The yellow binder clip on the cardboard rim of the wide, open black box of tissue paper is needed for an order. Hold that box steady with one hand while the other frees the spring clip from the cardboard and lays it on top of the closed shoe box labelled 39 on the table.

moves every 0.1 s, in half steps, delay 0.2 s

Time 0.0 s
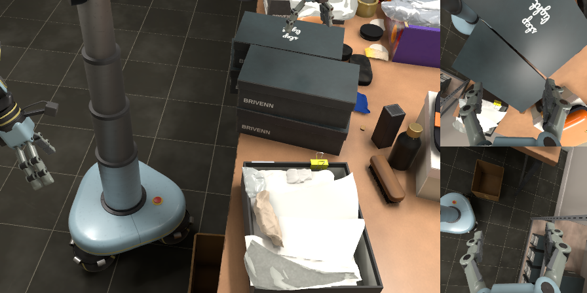C546 R413713435540590486514479403104e357686512 L573686550500600499591500541104e555613627

hold
R502500501 L499500497499502497500e499530502
R504500502501500498496 L496502486498506495491
R507502504 L492506468495514488500
R510502503502500496493 L490510451494520481490
R516504504503500495500 L486512441494526477500
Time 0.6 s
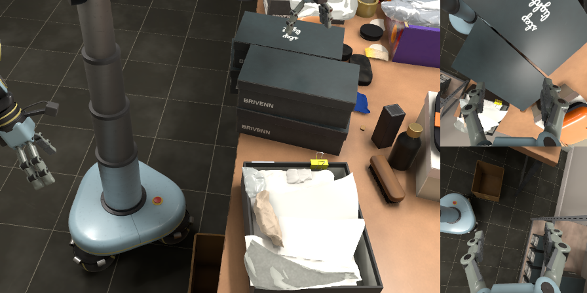C546 R413714436541590486514479403100e357686512 L572686548503600498592498539095e554621627

R520506506502498492494 L483512434494528477491
R525506509503498490500 L484512432497528476500
R528508511506498489492 L486514433499528477491
R535508512507498488500 L486518433501530478500
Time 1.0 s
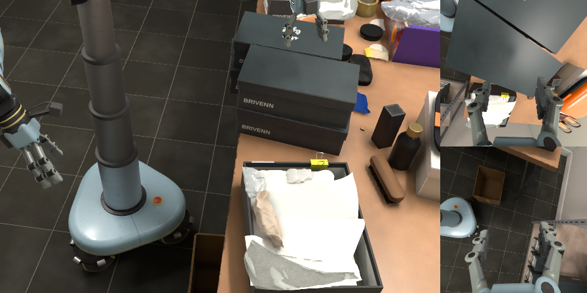C546 R417715437545589488514480403089e359687513 L570688535518598492596484521081e547649618

R538510514505498487489 L488520434505530478492
R540510515506500485500 L488522437509530480500
R542510515507500483488 L489524440512530482493
R543512516508498484500 L490524442516532483500
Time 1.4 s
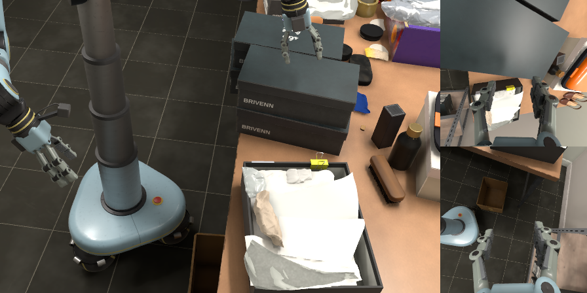C546 R425717439553585492514483402072e362687514 L567692521531594488595469500067e534670600

R544512515508498486489 L493526446517532484494
R544510515506498485500 L494528452518530487500
R543510514506498485490 L495530454520530488495
R542510515507498483500 L495528454519530490500
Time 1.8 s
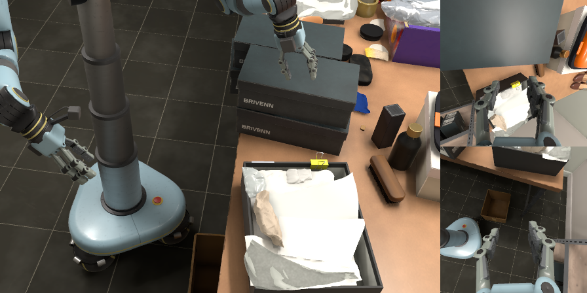C546 R434720442562578497513487402056e367688515 L566697509539592491588460475055e519680582

R543510514507498483489 L496528457521530491495
R542510515507498483500 L497528460522532493500
R543510516506498485489 L497530462522532493496
R544510515506498485500 L499530463520532493500
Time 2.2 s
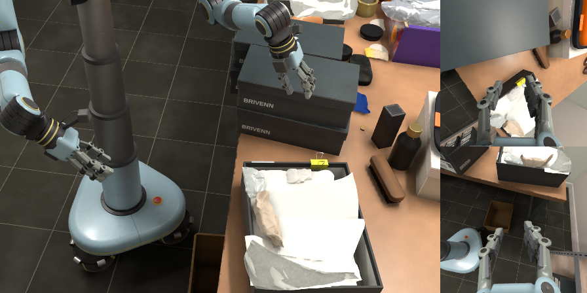C546 R444722445571570502513490401039e371688517 L565703500544590497577460450046e509682570

R544510515508498484489 L498530465520530493496
R543510514507498483500 L500530466519530494500
R542510515506498485489 L501530469519532494496
R542510515506500485500 L501528469519532494500
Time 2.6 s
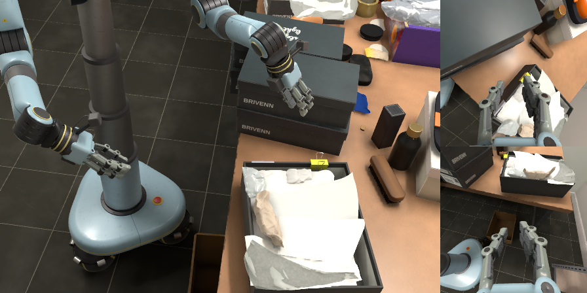C546 R453725449579561507514494401022e375688517 L565710492548588500562467429037e504680561

R540510515508500486493 L503530470520530493496
R538508514507498488500 L501528469520530493500
R535506512505498487500 L502530471519532494496
R528506511504498488500 L502528471519532494500
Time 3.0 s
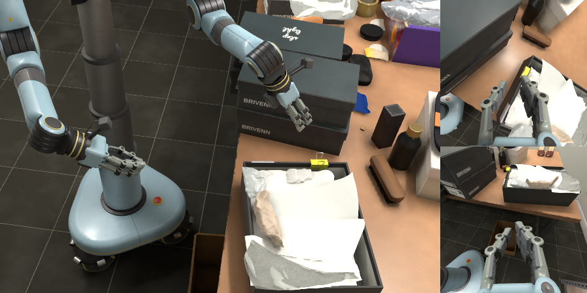C546 R462727452585552510514497401007e380687518 L565716485552585502542477412029e501678555

R524506511505500491492 L503530474519530494497
R521504507504500493500 L502528471519530494500
R515504506 L501528473518530496500
R510502503500500496500 L502522476515526497500
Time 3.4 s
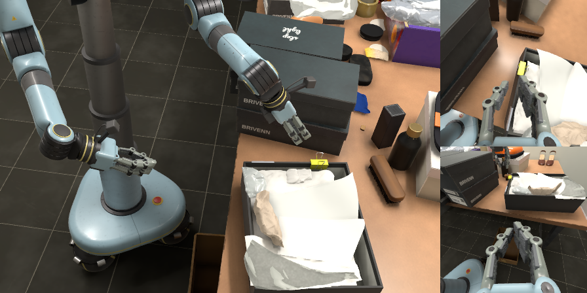C546 R468729454588545513514500401000e384686517 L566723478556583503520490403022e499675549

R507502504 L501516485511518497500
R505500503501500498500 L499508493505510498500
hold
L500500500
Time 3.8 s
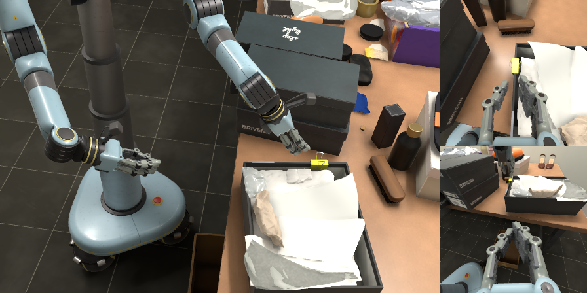C546 R471729454590542513515500401000e385686516 L566727474559581502503500400022e499671545

L500500500
hold
L497502501499500502500
L493508501498500508500
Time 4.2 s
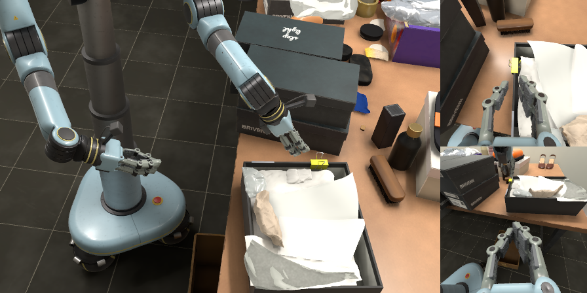C546 R471729454590542513515500401000e385686516 L566728474558581502503500400022e499671544

L489518499500500518500
L483530498498500529500
L479538498498500533500
L480542499499500531500
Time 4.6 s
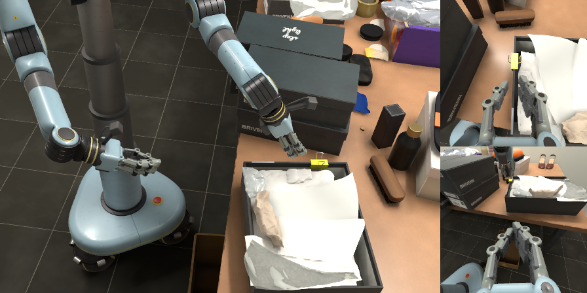C546 R471729454590542513515500401000e385686516 L564731473551586501503500400022e500670544

L485538499498500524500
L493534501499500515500
L497528501500500509500
L497524501499500506479
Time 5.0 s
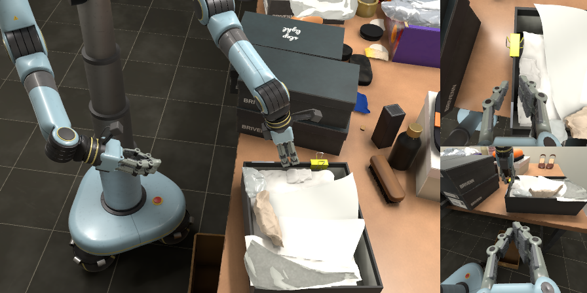C546 R471729454590542513515500401000e385686516 L561740473533595501503500400022e506665541

L498514499
L499506497
L500498496500500500500
hold
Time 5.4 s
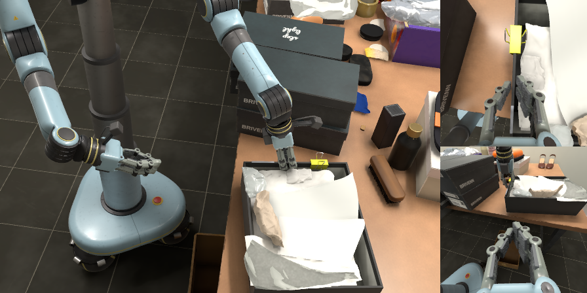C546 R471729454590542513515500401000e385686516 L560744473529596500503499400006e508661538

hold
L500498500
hold
hold
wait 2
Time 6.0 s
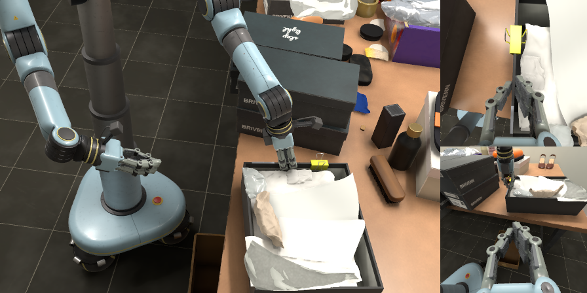C546 R471729454590542513515500401000e385686516 L560744472529596500503500400006e509659537

hold
L499496502
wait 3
R501500503 L493496501500498500500
R505500503 L487496500500496500500
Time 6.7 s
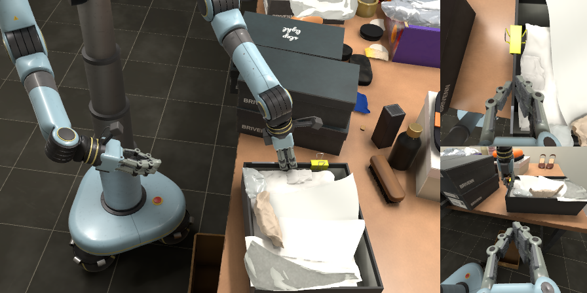C546 R471729454590542513515500401000e385686516 L560744472529596500503499400006e508660538

R514500503 L475496500500492500500
R520502504 L463496501500488500500
R528504506 L450496500500484500500
R536504505 L439496499500480500500
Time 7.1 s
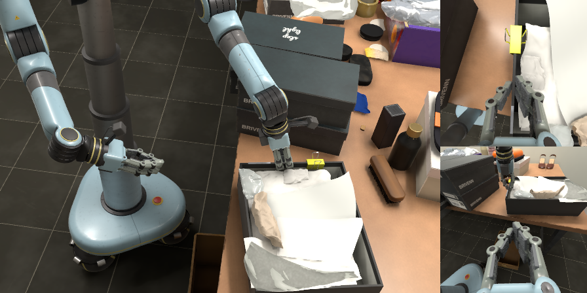C546 R473730455590542513515500401000e386685516 L557744472529596502507500400006e507662538

R542504507 L428496498500476500500
R544506507 L424496498500476500500
R544506507 L422496497500476500500
R541508508 L420496496500476500500
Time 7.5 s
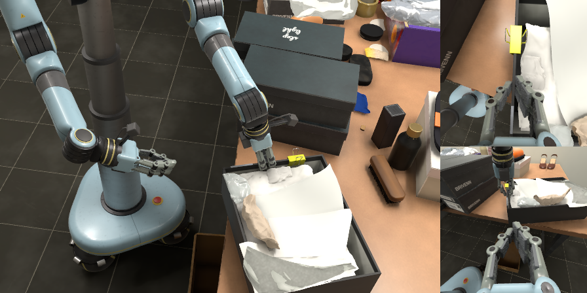C546 R481731456590542513515500401000e392683514 L543744472528596506524499403006e499667540

R536506505 L426496494500478500500
R529506504 L433496494500482500500
R524506506 L446496496502486501500
R520506504 L456496497502488501500
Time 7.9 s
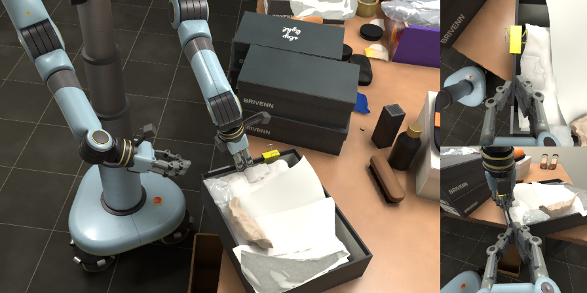C546 R490733457590542513515500401000e398679512 L527744471527596511540499408006e489669539

R518506505 L471496498500492500500
R516504504 L482496500500496500500
R514502503 L491496500
R510502503
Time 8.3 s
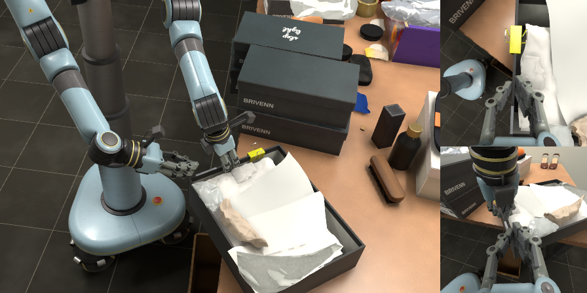C546 R495734458590542513515500401000e401676509 L519744470526596513548499412006e484669537

L498496499500500500500
hold
hold
hold
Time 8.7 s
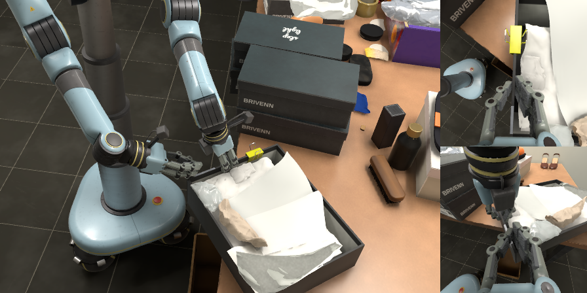C546 R497735458590542513515500401000e403674508 L519744470526596514548500412006e484669537

hold
hold
hold
R499498502
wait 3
L499496502500500500512
hold
hold
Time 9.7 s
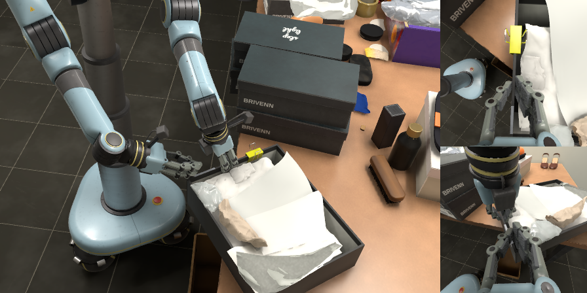C546 R496735458590542513515500401000e403675508 L519744470526596514548500412006e484668537

hold
L499496502501500498500
L499486502503500495500
L504474505507500488505
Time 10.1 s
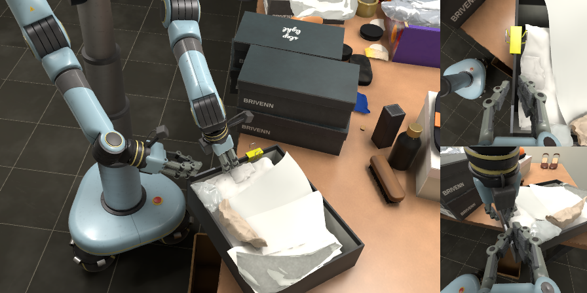C546 R496735458590542513515500401000e403675508 L519744470526596514548500412018e484669537

L511462508513500480500
L524460515516500474517
L538466523516498470500
L548474528516498470519
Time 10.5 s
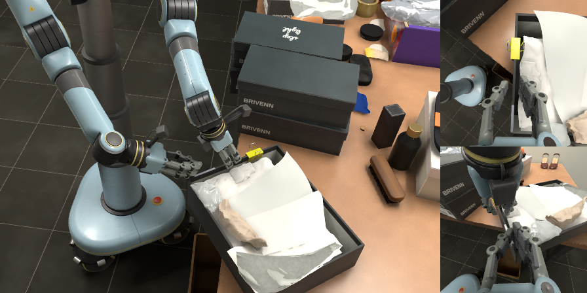C546 R496735458590542513515500401000e403675508 L520738471536591520548500412025e482668536

L552476530515498472500
L543480525513498475510
L529486518509498482500
L515492510506500492500
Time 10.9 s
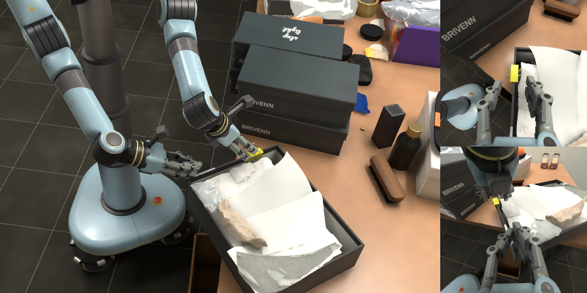C546 R496735458590542513515500401000e403675508 L530732477554579530549499413050e482667535

L506496506504500497500
hold
hold
hold
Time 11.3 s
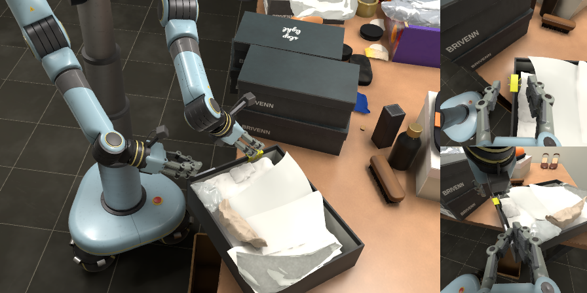C546 R496735458590542513515500401000e403675508 L533731479558574533550500413052e483666534

hold
hold
L497500501
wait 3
R499500502
R498504504500498500500
R495508504
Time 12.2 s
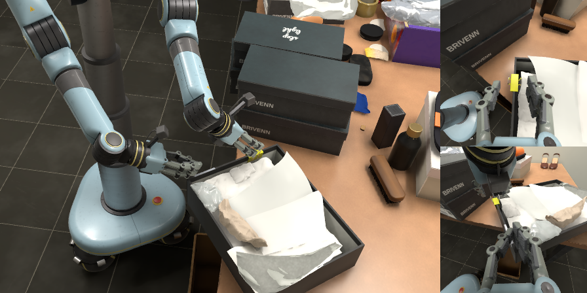C546 R496735458590542513515500401000e403675508 L533731479558574533550500413052e482666534

R495508504 L500500500
R495508504
R498508504
R500508500
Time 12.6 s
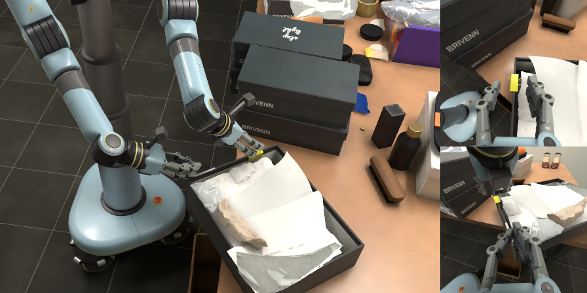C546 R496736459590542514516500401000e403674508 L533731479558574533550500413052e482666534

R500506500
R500506500
R500506500
R500506500
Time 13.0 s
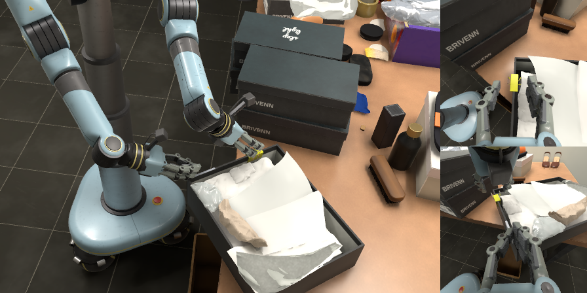C546 R496738459590542514516500401000e403673506 L533731479558574533550500413052e483666534

R499508502
R499508502
R499500502
hold
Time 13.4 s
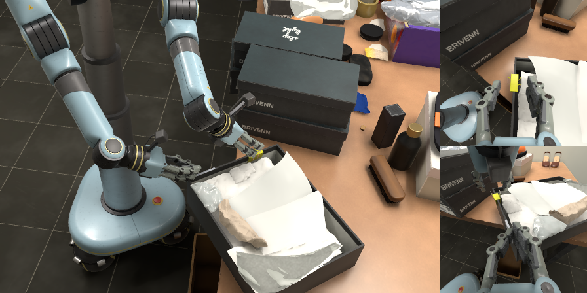C546 R496739459590542514515500401000e404672504 L533731479558574533550500413052e483666534

hold
hold
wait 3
R500502500
hold
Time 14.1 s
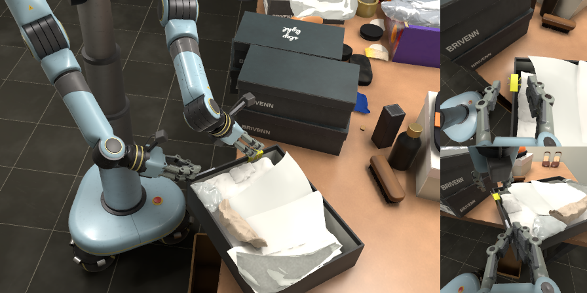C546 R496739459590542514515500401000e404672505 L533731479558574533550500413052e483666534

R500504500
hold
hold
L504506502
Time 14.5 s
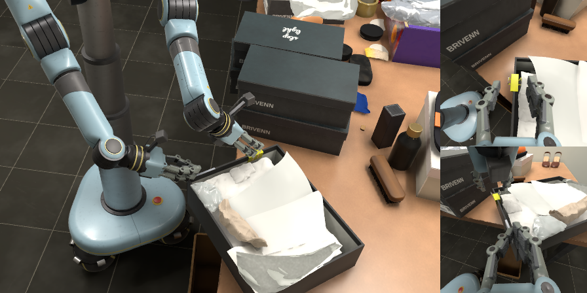C546 R496739459590542514516500401000e404671504 L533731479558574533550500413052e483666534

R499506502 L510512503500502500497
L518520505500502500497
R499504502 L523528508500504500500
L525532509
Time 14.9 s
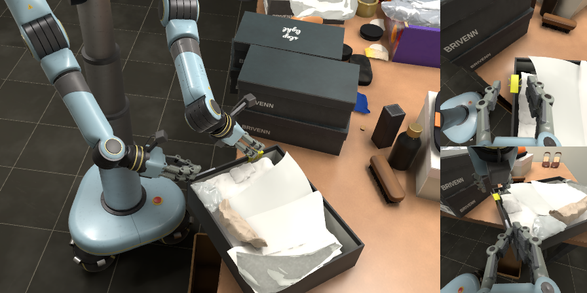C546 R496739459590542514515500401000e404671504 L534733479558574533549500413049e483666534

L520530509
L513522505
L507514504
L504508502
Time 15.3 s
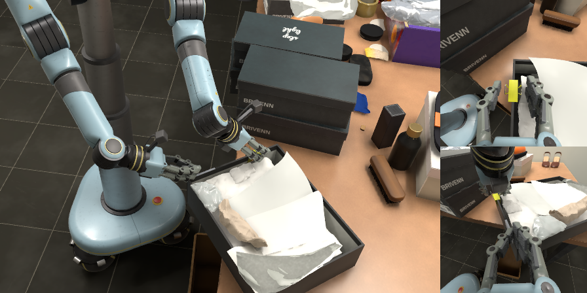C546 R496739459590542514515500401000e404672504 L539739481559574532548500412049e487664533

hold
hold
L500498500500502500460
L500500500500502500460
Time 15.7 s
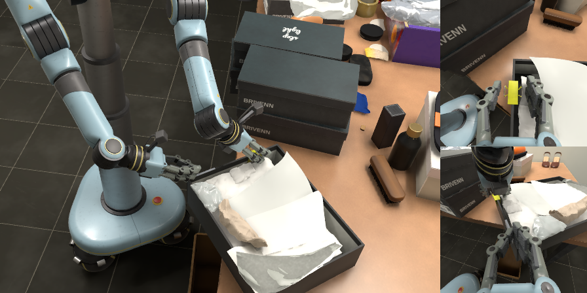C546 R496739459590542514515500401000e404671504 L540741482559574532548500412049e488663532

L500500500500500500460
L500500500500500500463
hold
hold
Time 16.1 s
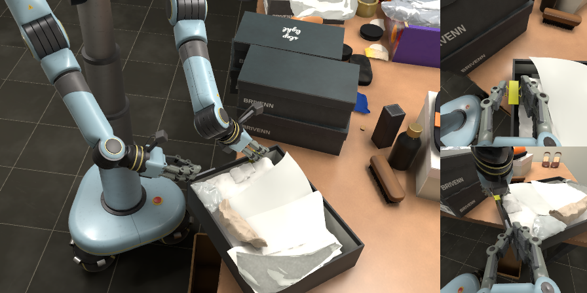C546 R496739459590542514515500401000e404671504 L540740481559574532547500412027e488663533

hold
R499504502
hold
hold
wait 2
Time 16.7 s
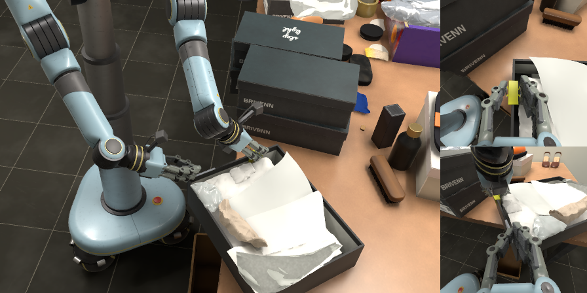C546 R496739459590542514515500401000e404671504 L540741482559574532547500412026e488664533

hold
hold
L503500499
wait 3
L501490498
L501478498
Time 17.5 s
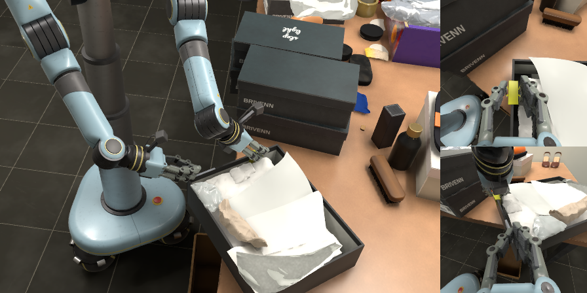C546 R496739459590542514515500401000e404671504 L540741481559574532547500412026e488663533

L500468500
L499460502
L500452504
L503442506
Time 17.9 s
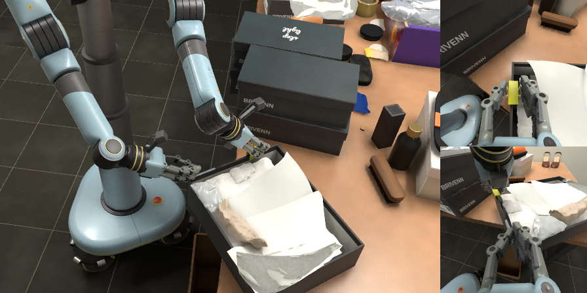C546 R496739459590542514515500401000e404671504 L540736481559575531547500412026e487667535

R500506500 L508424511
L511408517
L514400525498500499500
L519402533496500498500
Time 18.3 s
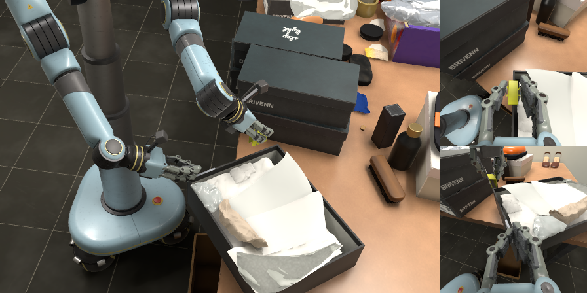C546 R496739459590542514516500401000e404671503 L541721483559575531547500412026e483672540

R497504501 L529414547489502494500
L540432565484502492500
L549458583477504488500
L554480590472506485500
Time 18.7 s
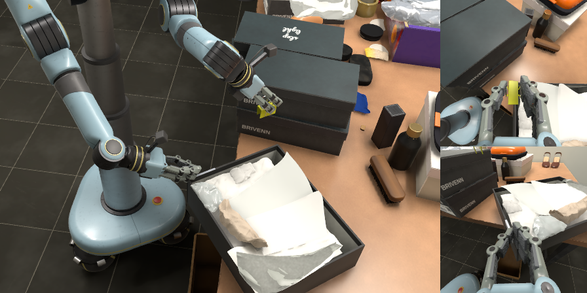C546 R496739459590542514516500401000e404671503 L546702492561576525545493411026e482677547

R499506502 L555494593468506483500
L555500593467506485500
L556502591467508485500
L556502591467508485500
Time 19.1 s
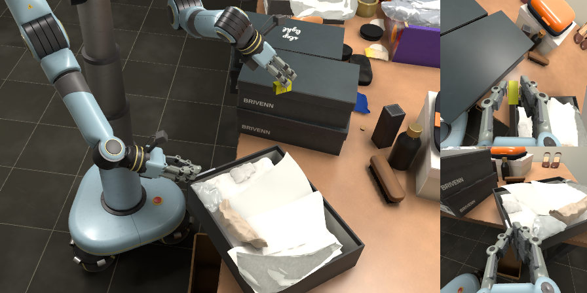C546 R496739459590542514516500401000e404671503 L557698511569572506540469414026e486689569

L554504590467508485500
L550508584469508486500
R497504501 L541520567471506487500
L532530551473506490500
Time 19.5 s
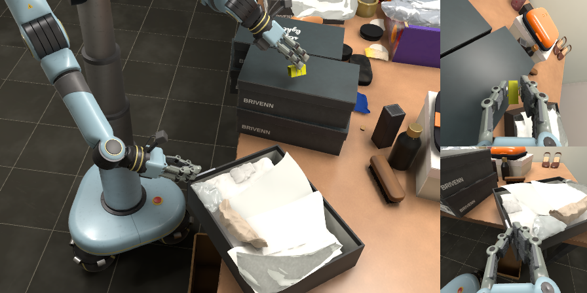C546 R496739459590542514516500401000e404670503 L568699530576563484529444422026e503688608

L519528533481504492500
R497506501 L508520518489502494500
L503510506495500497500
hold
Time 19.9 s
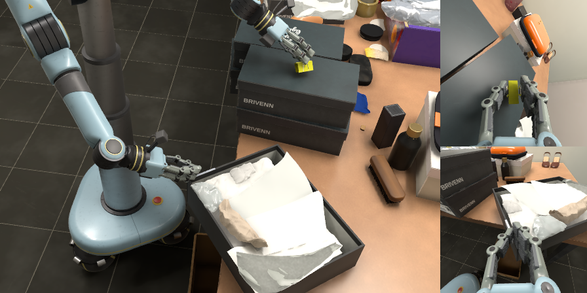C546 R496739459590542514515500401000e404671503 L573704540579554471522430432026e516674634

hold
L500500500
L500504500
L500508500
L501512498
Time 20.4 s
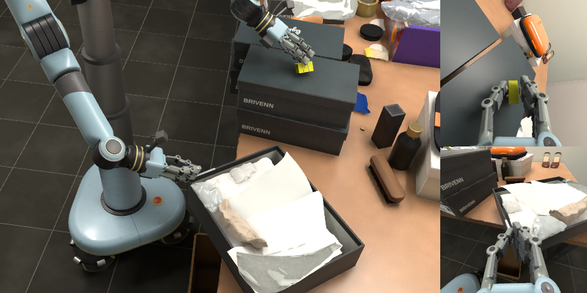C546 R496739459590542514515500401000e404671503 L574705540580553470522429433026e515673636

L500512500
L500500500
hold
hold
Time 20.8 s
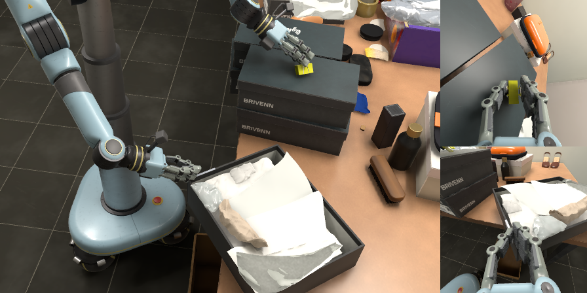C546 R496739459590542514515500401000e404671503 L574707540580552470521429433026e514674636

hold
hold
hold
L500498500500500500511
L500496500500500500526
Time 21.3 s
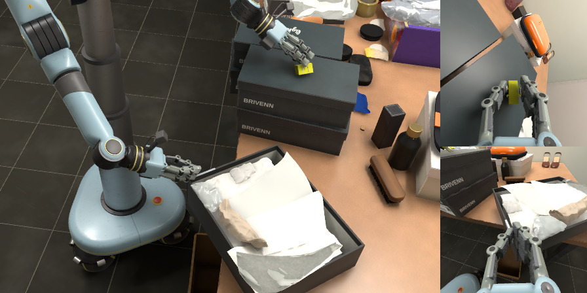C546 R496739459590542514515500401000e404671503 L574707540580553470522429433026e514674636

L499492502
L497492505500500500526
L495492509
L496490512
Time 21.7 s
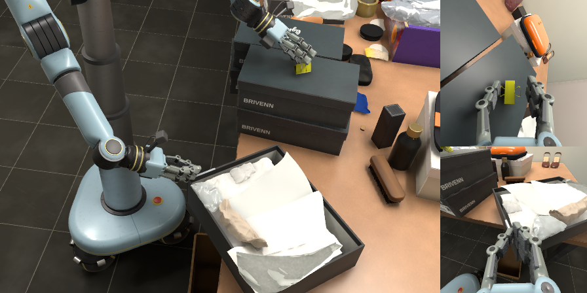C546 R496739459590542514515500401000e404671503 L574705541580553470522429433057e515673636

L495492513
L496496512
L498498508
hold
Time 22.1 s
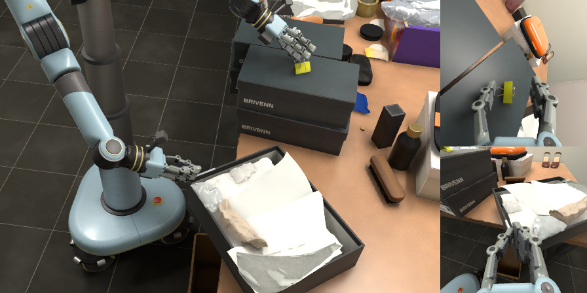C546 R496739459590542514515500401000e404671503 L573704543580553470522429433067e518670639

L500500500
hold
L500498500
L497490501
L491480504
L483464507
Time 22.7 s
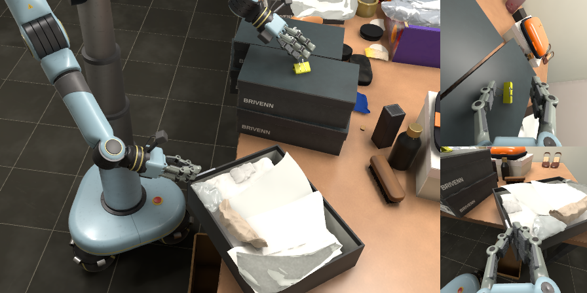C546 R496739459590542514515500401000e404671503 L572704544580553470522429433067e519668640

L474450506502500501494
R497504501 L465450486508500506500
L456462459513498514486
R497506501 L454486430519498519500
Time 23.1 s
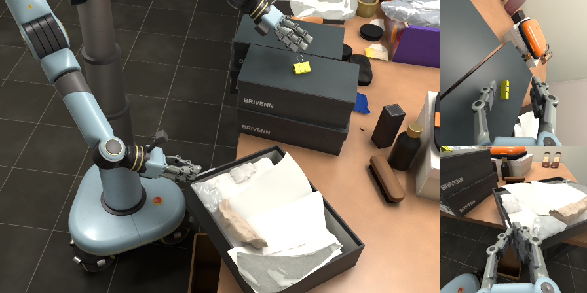C546 R496739459590542514515500401000e404671503 L569697545579553470522429433066e523663642

L453508409522498523489
L455518399523500526500
L454518400523500526489
R499506502 L454518403523500524500
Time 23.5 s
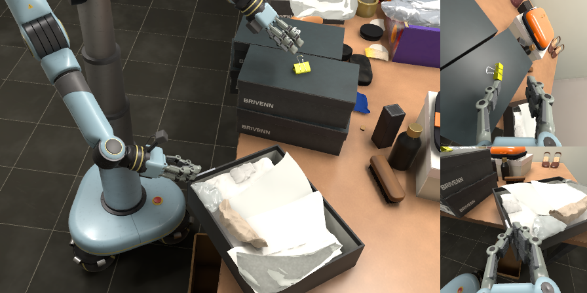C546 R496739459590542514515500401000e404671503 L560693533572566479531442425046e508685618

R499504502 L453518405523500524490
L452522407522500523500
L454528412520498522494
L455536419516498520500
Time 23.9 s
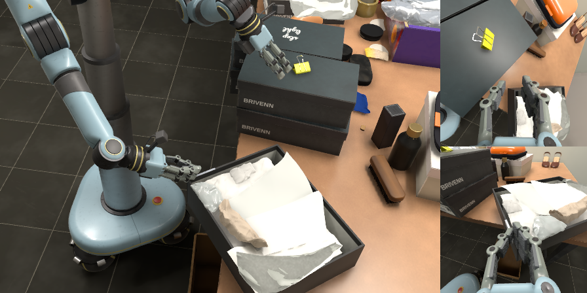C546 R496739459590542514515500401000e404671503 L550697512559581492540463416029e490691580

L454542425515500519500
L454552434511500517500
L457558441509500516497
L459564449507500513500
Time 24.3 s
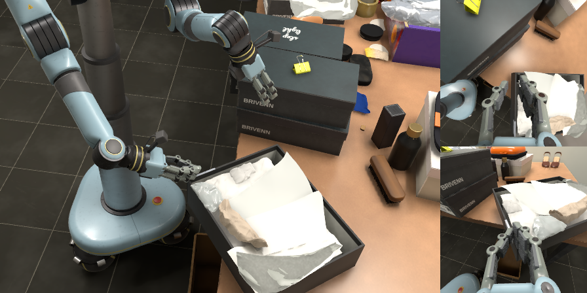C546 R496739459590542514515500401000e404671503 L540705494545589505546482413023e484684558

L460568456505500512500
L460570460503500511500
L463570462502500510500
L464572465501500512500
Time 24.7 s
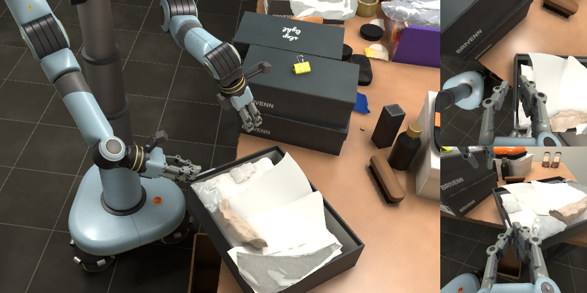C546 R496739459590542514515500401000e404671503 L531718482536592512547493412020e482678548

L463570467501500512500
L471562473501498507500
L480552482499498506500
L489542492
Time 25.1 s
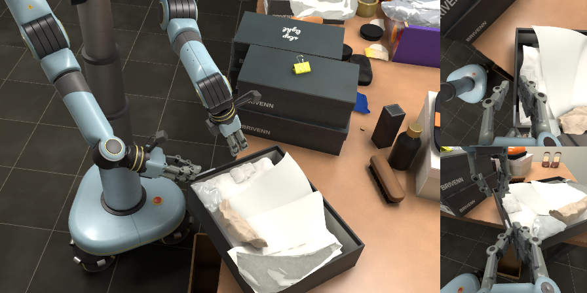C546 R496739459590542514515500401000e404671503 L523732474529595515547499412020e482673541

L493536496
L495528497497500501500
L495520497497500501480
L497510496
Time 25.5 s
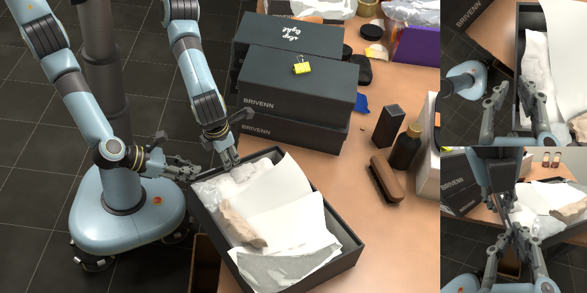C546 R496739459590542514515500401000e404671503 L519742471526595515547501412020e483669537

L502504496
hold
hold
hold
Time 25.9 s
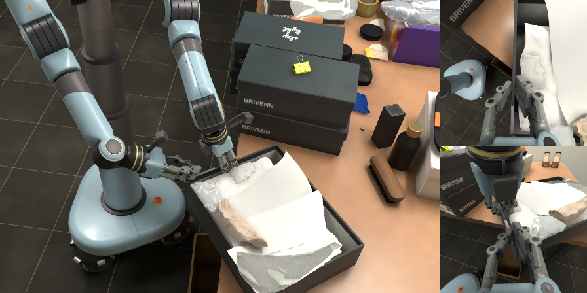C546 R496739459590542514515500401000e404671503 L518745470526596514548500412006e484668536

hold
hold
R491498500
R480490499500500500514
R460478499500500500500 L504500500500502500500
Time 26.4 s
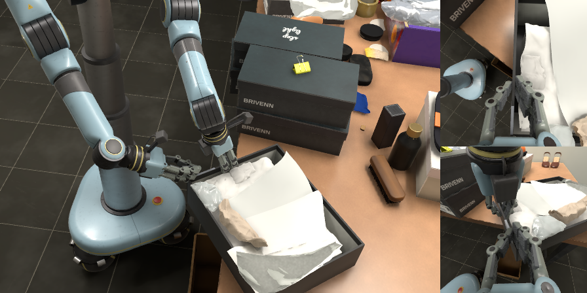C546 R496739459590542514515500401000e404671503 L518745470526596514548500412006e484668536

R439470499500502500537 L511502501500504500500
R417470503500508504500 L523502503500508500500
R402472504500514509535 L536502505499512502500
R398476509501522512500 L548502508499516502500
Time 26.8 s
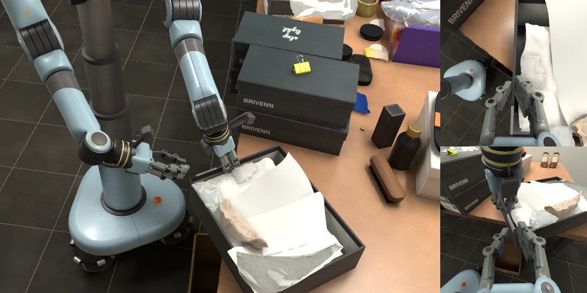C546 R486735459589543513514500401025e397680513 L520745470526596513546500411006e485668536

R401478511501528514519 L560502507499518502500
R412482512500530516500 L571502506499522502500
R426486508500526513510 L579502506499524502500
R450492505502518510500 L579502506500524500500
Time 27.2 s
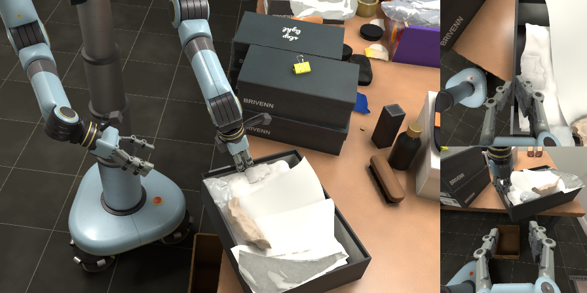C546 R464730460585552497497501400064e383691531 L531744471528596510534500406006e490668538

R470494502502512505500 L578502503500524500500
R487498500 L574502501499522502500
L567502502499520502500
L553502503500518500500
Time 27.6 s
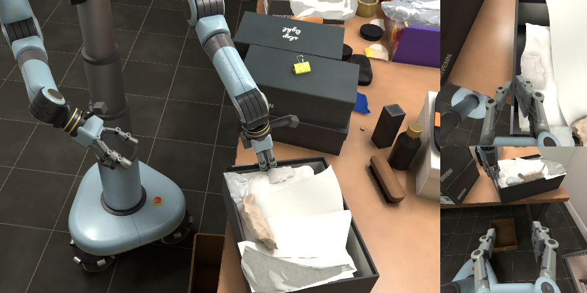C546 R454728461581558487484500401069e375693541 L548744472529596505516501401006e500666538

L540502501500514500500
L527502501500510500500
L518502500
hold
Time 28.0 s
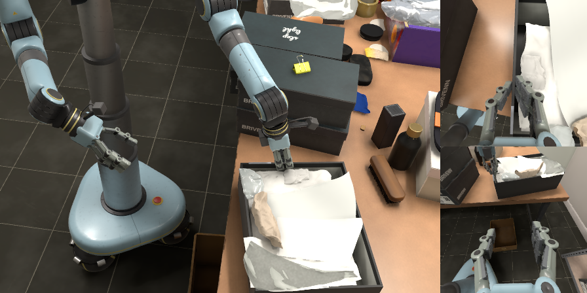C546 R454728461581558487484500401069e375693541 L559744472529596502504500400006e507660537

hold
hold
L499502502499500502500
hold
hold
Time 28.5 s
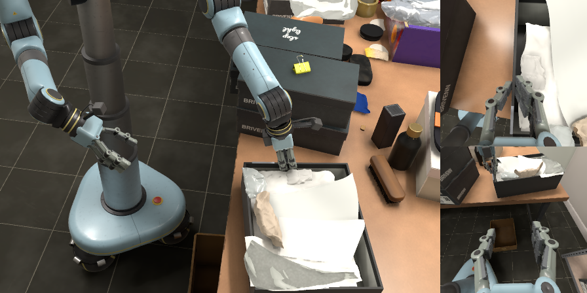C546 R454728461581557487484500401069e375693541 L560744472529596501503501400006e509657535

hold
L500500500500500500500
hold
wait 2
R500500500
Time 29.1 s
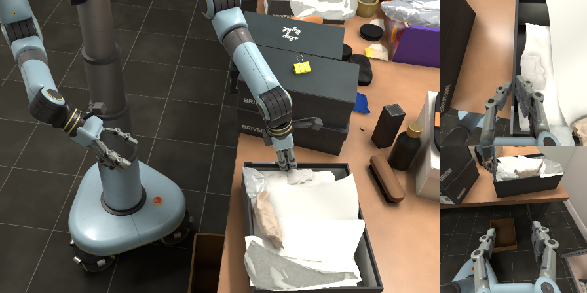C546 R454728461581557487484500401069e375693541 L561744472529596501502500400006e509658536

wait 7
L500500500500500500512
hold
hold
hold
hold
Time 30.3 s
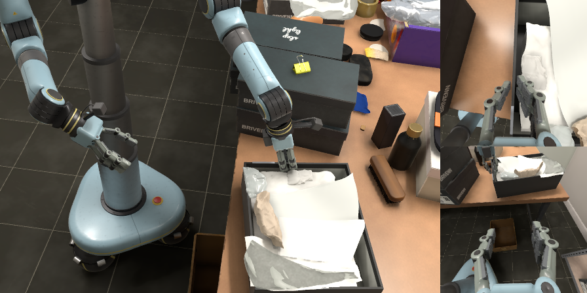C546 R454728461581558487484500401069e375693541 L560745472529596501502500400018e509657535

L499492502
L499482502500500500507
L498466504499500497500
L499448506499500493524
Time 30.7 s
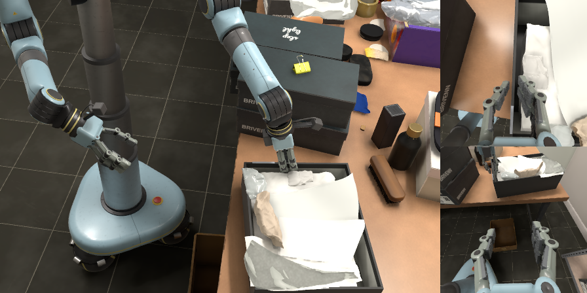C546 R454728461581558487484500401069e375693541 L561744472529596501502500400018e509658536

L500442516500500482500
L504444522502500471532
L504450527502500467500
L504452527502500467513
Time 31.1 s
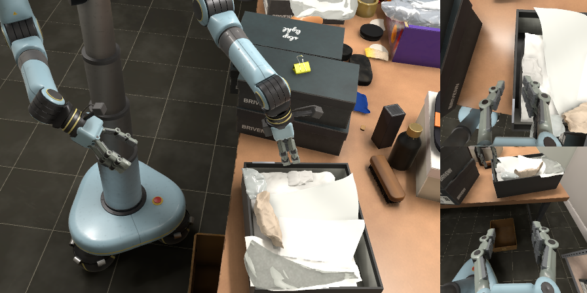C546 R454728461581558487484500401069e375693541 L561734474535594500502500400043e504668544

L502462522502500471500
L503474515501500480500
L502488508
hold
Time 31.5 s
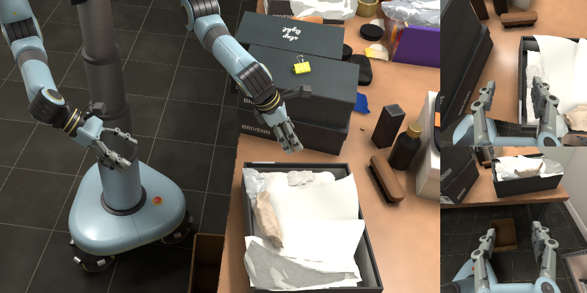C546 R454728461581557487484500401069e375693541 L561724479555583501502499400070e496677551

hold
L500498500
hold
hold
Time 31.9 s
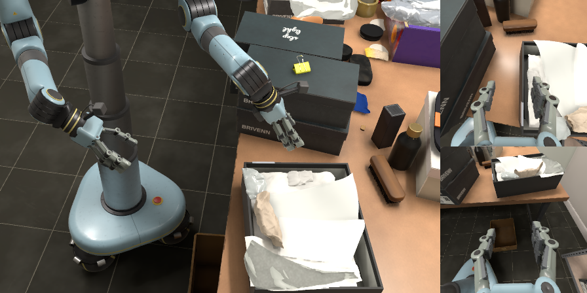C546 R454728461581558487484500401069e375693541 L561723480558581501502500400070e495678552

hold
hold
hold
hold
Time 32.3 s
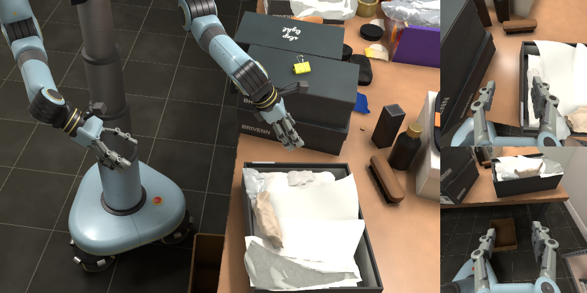C546 R454728461581558487484500401069e375693541 L561723480558581501502500400070e495678552

hold
hold
hold
hold
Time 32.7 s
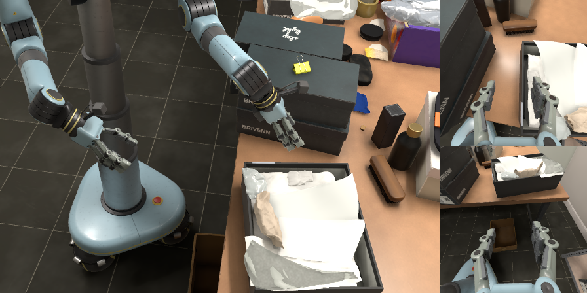C546 R454728461581558487484500401069e375693541 L561723480558581501502500400070e495678552

done
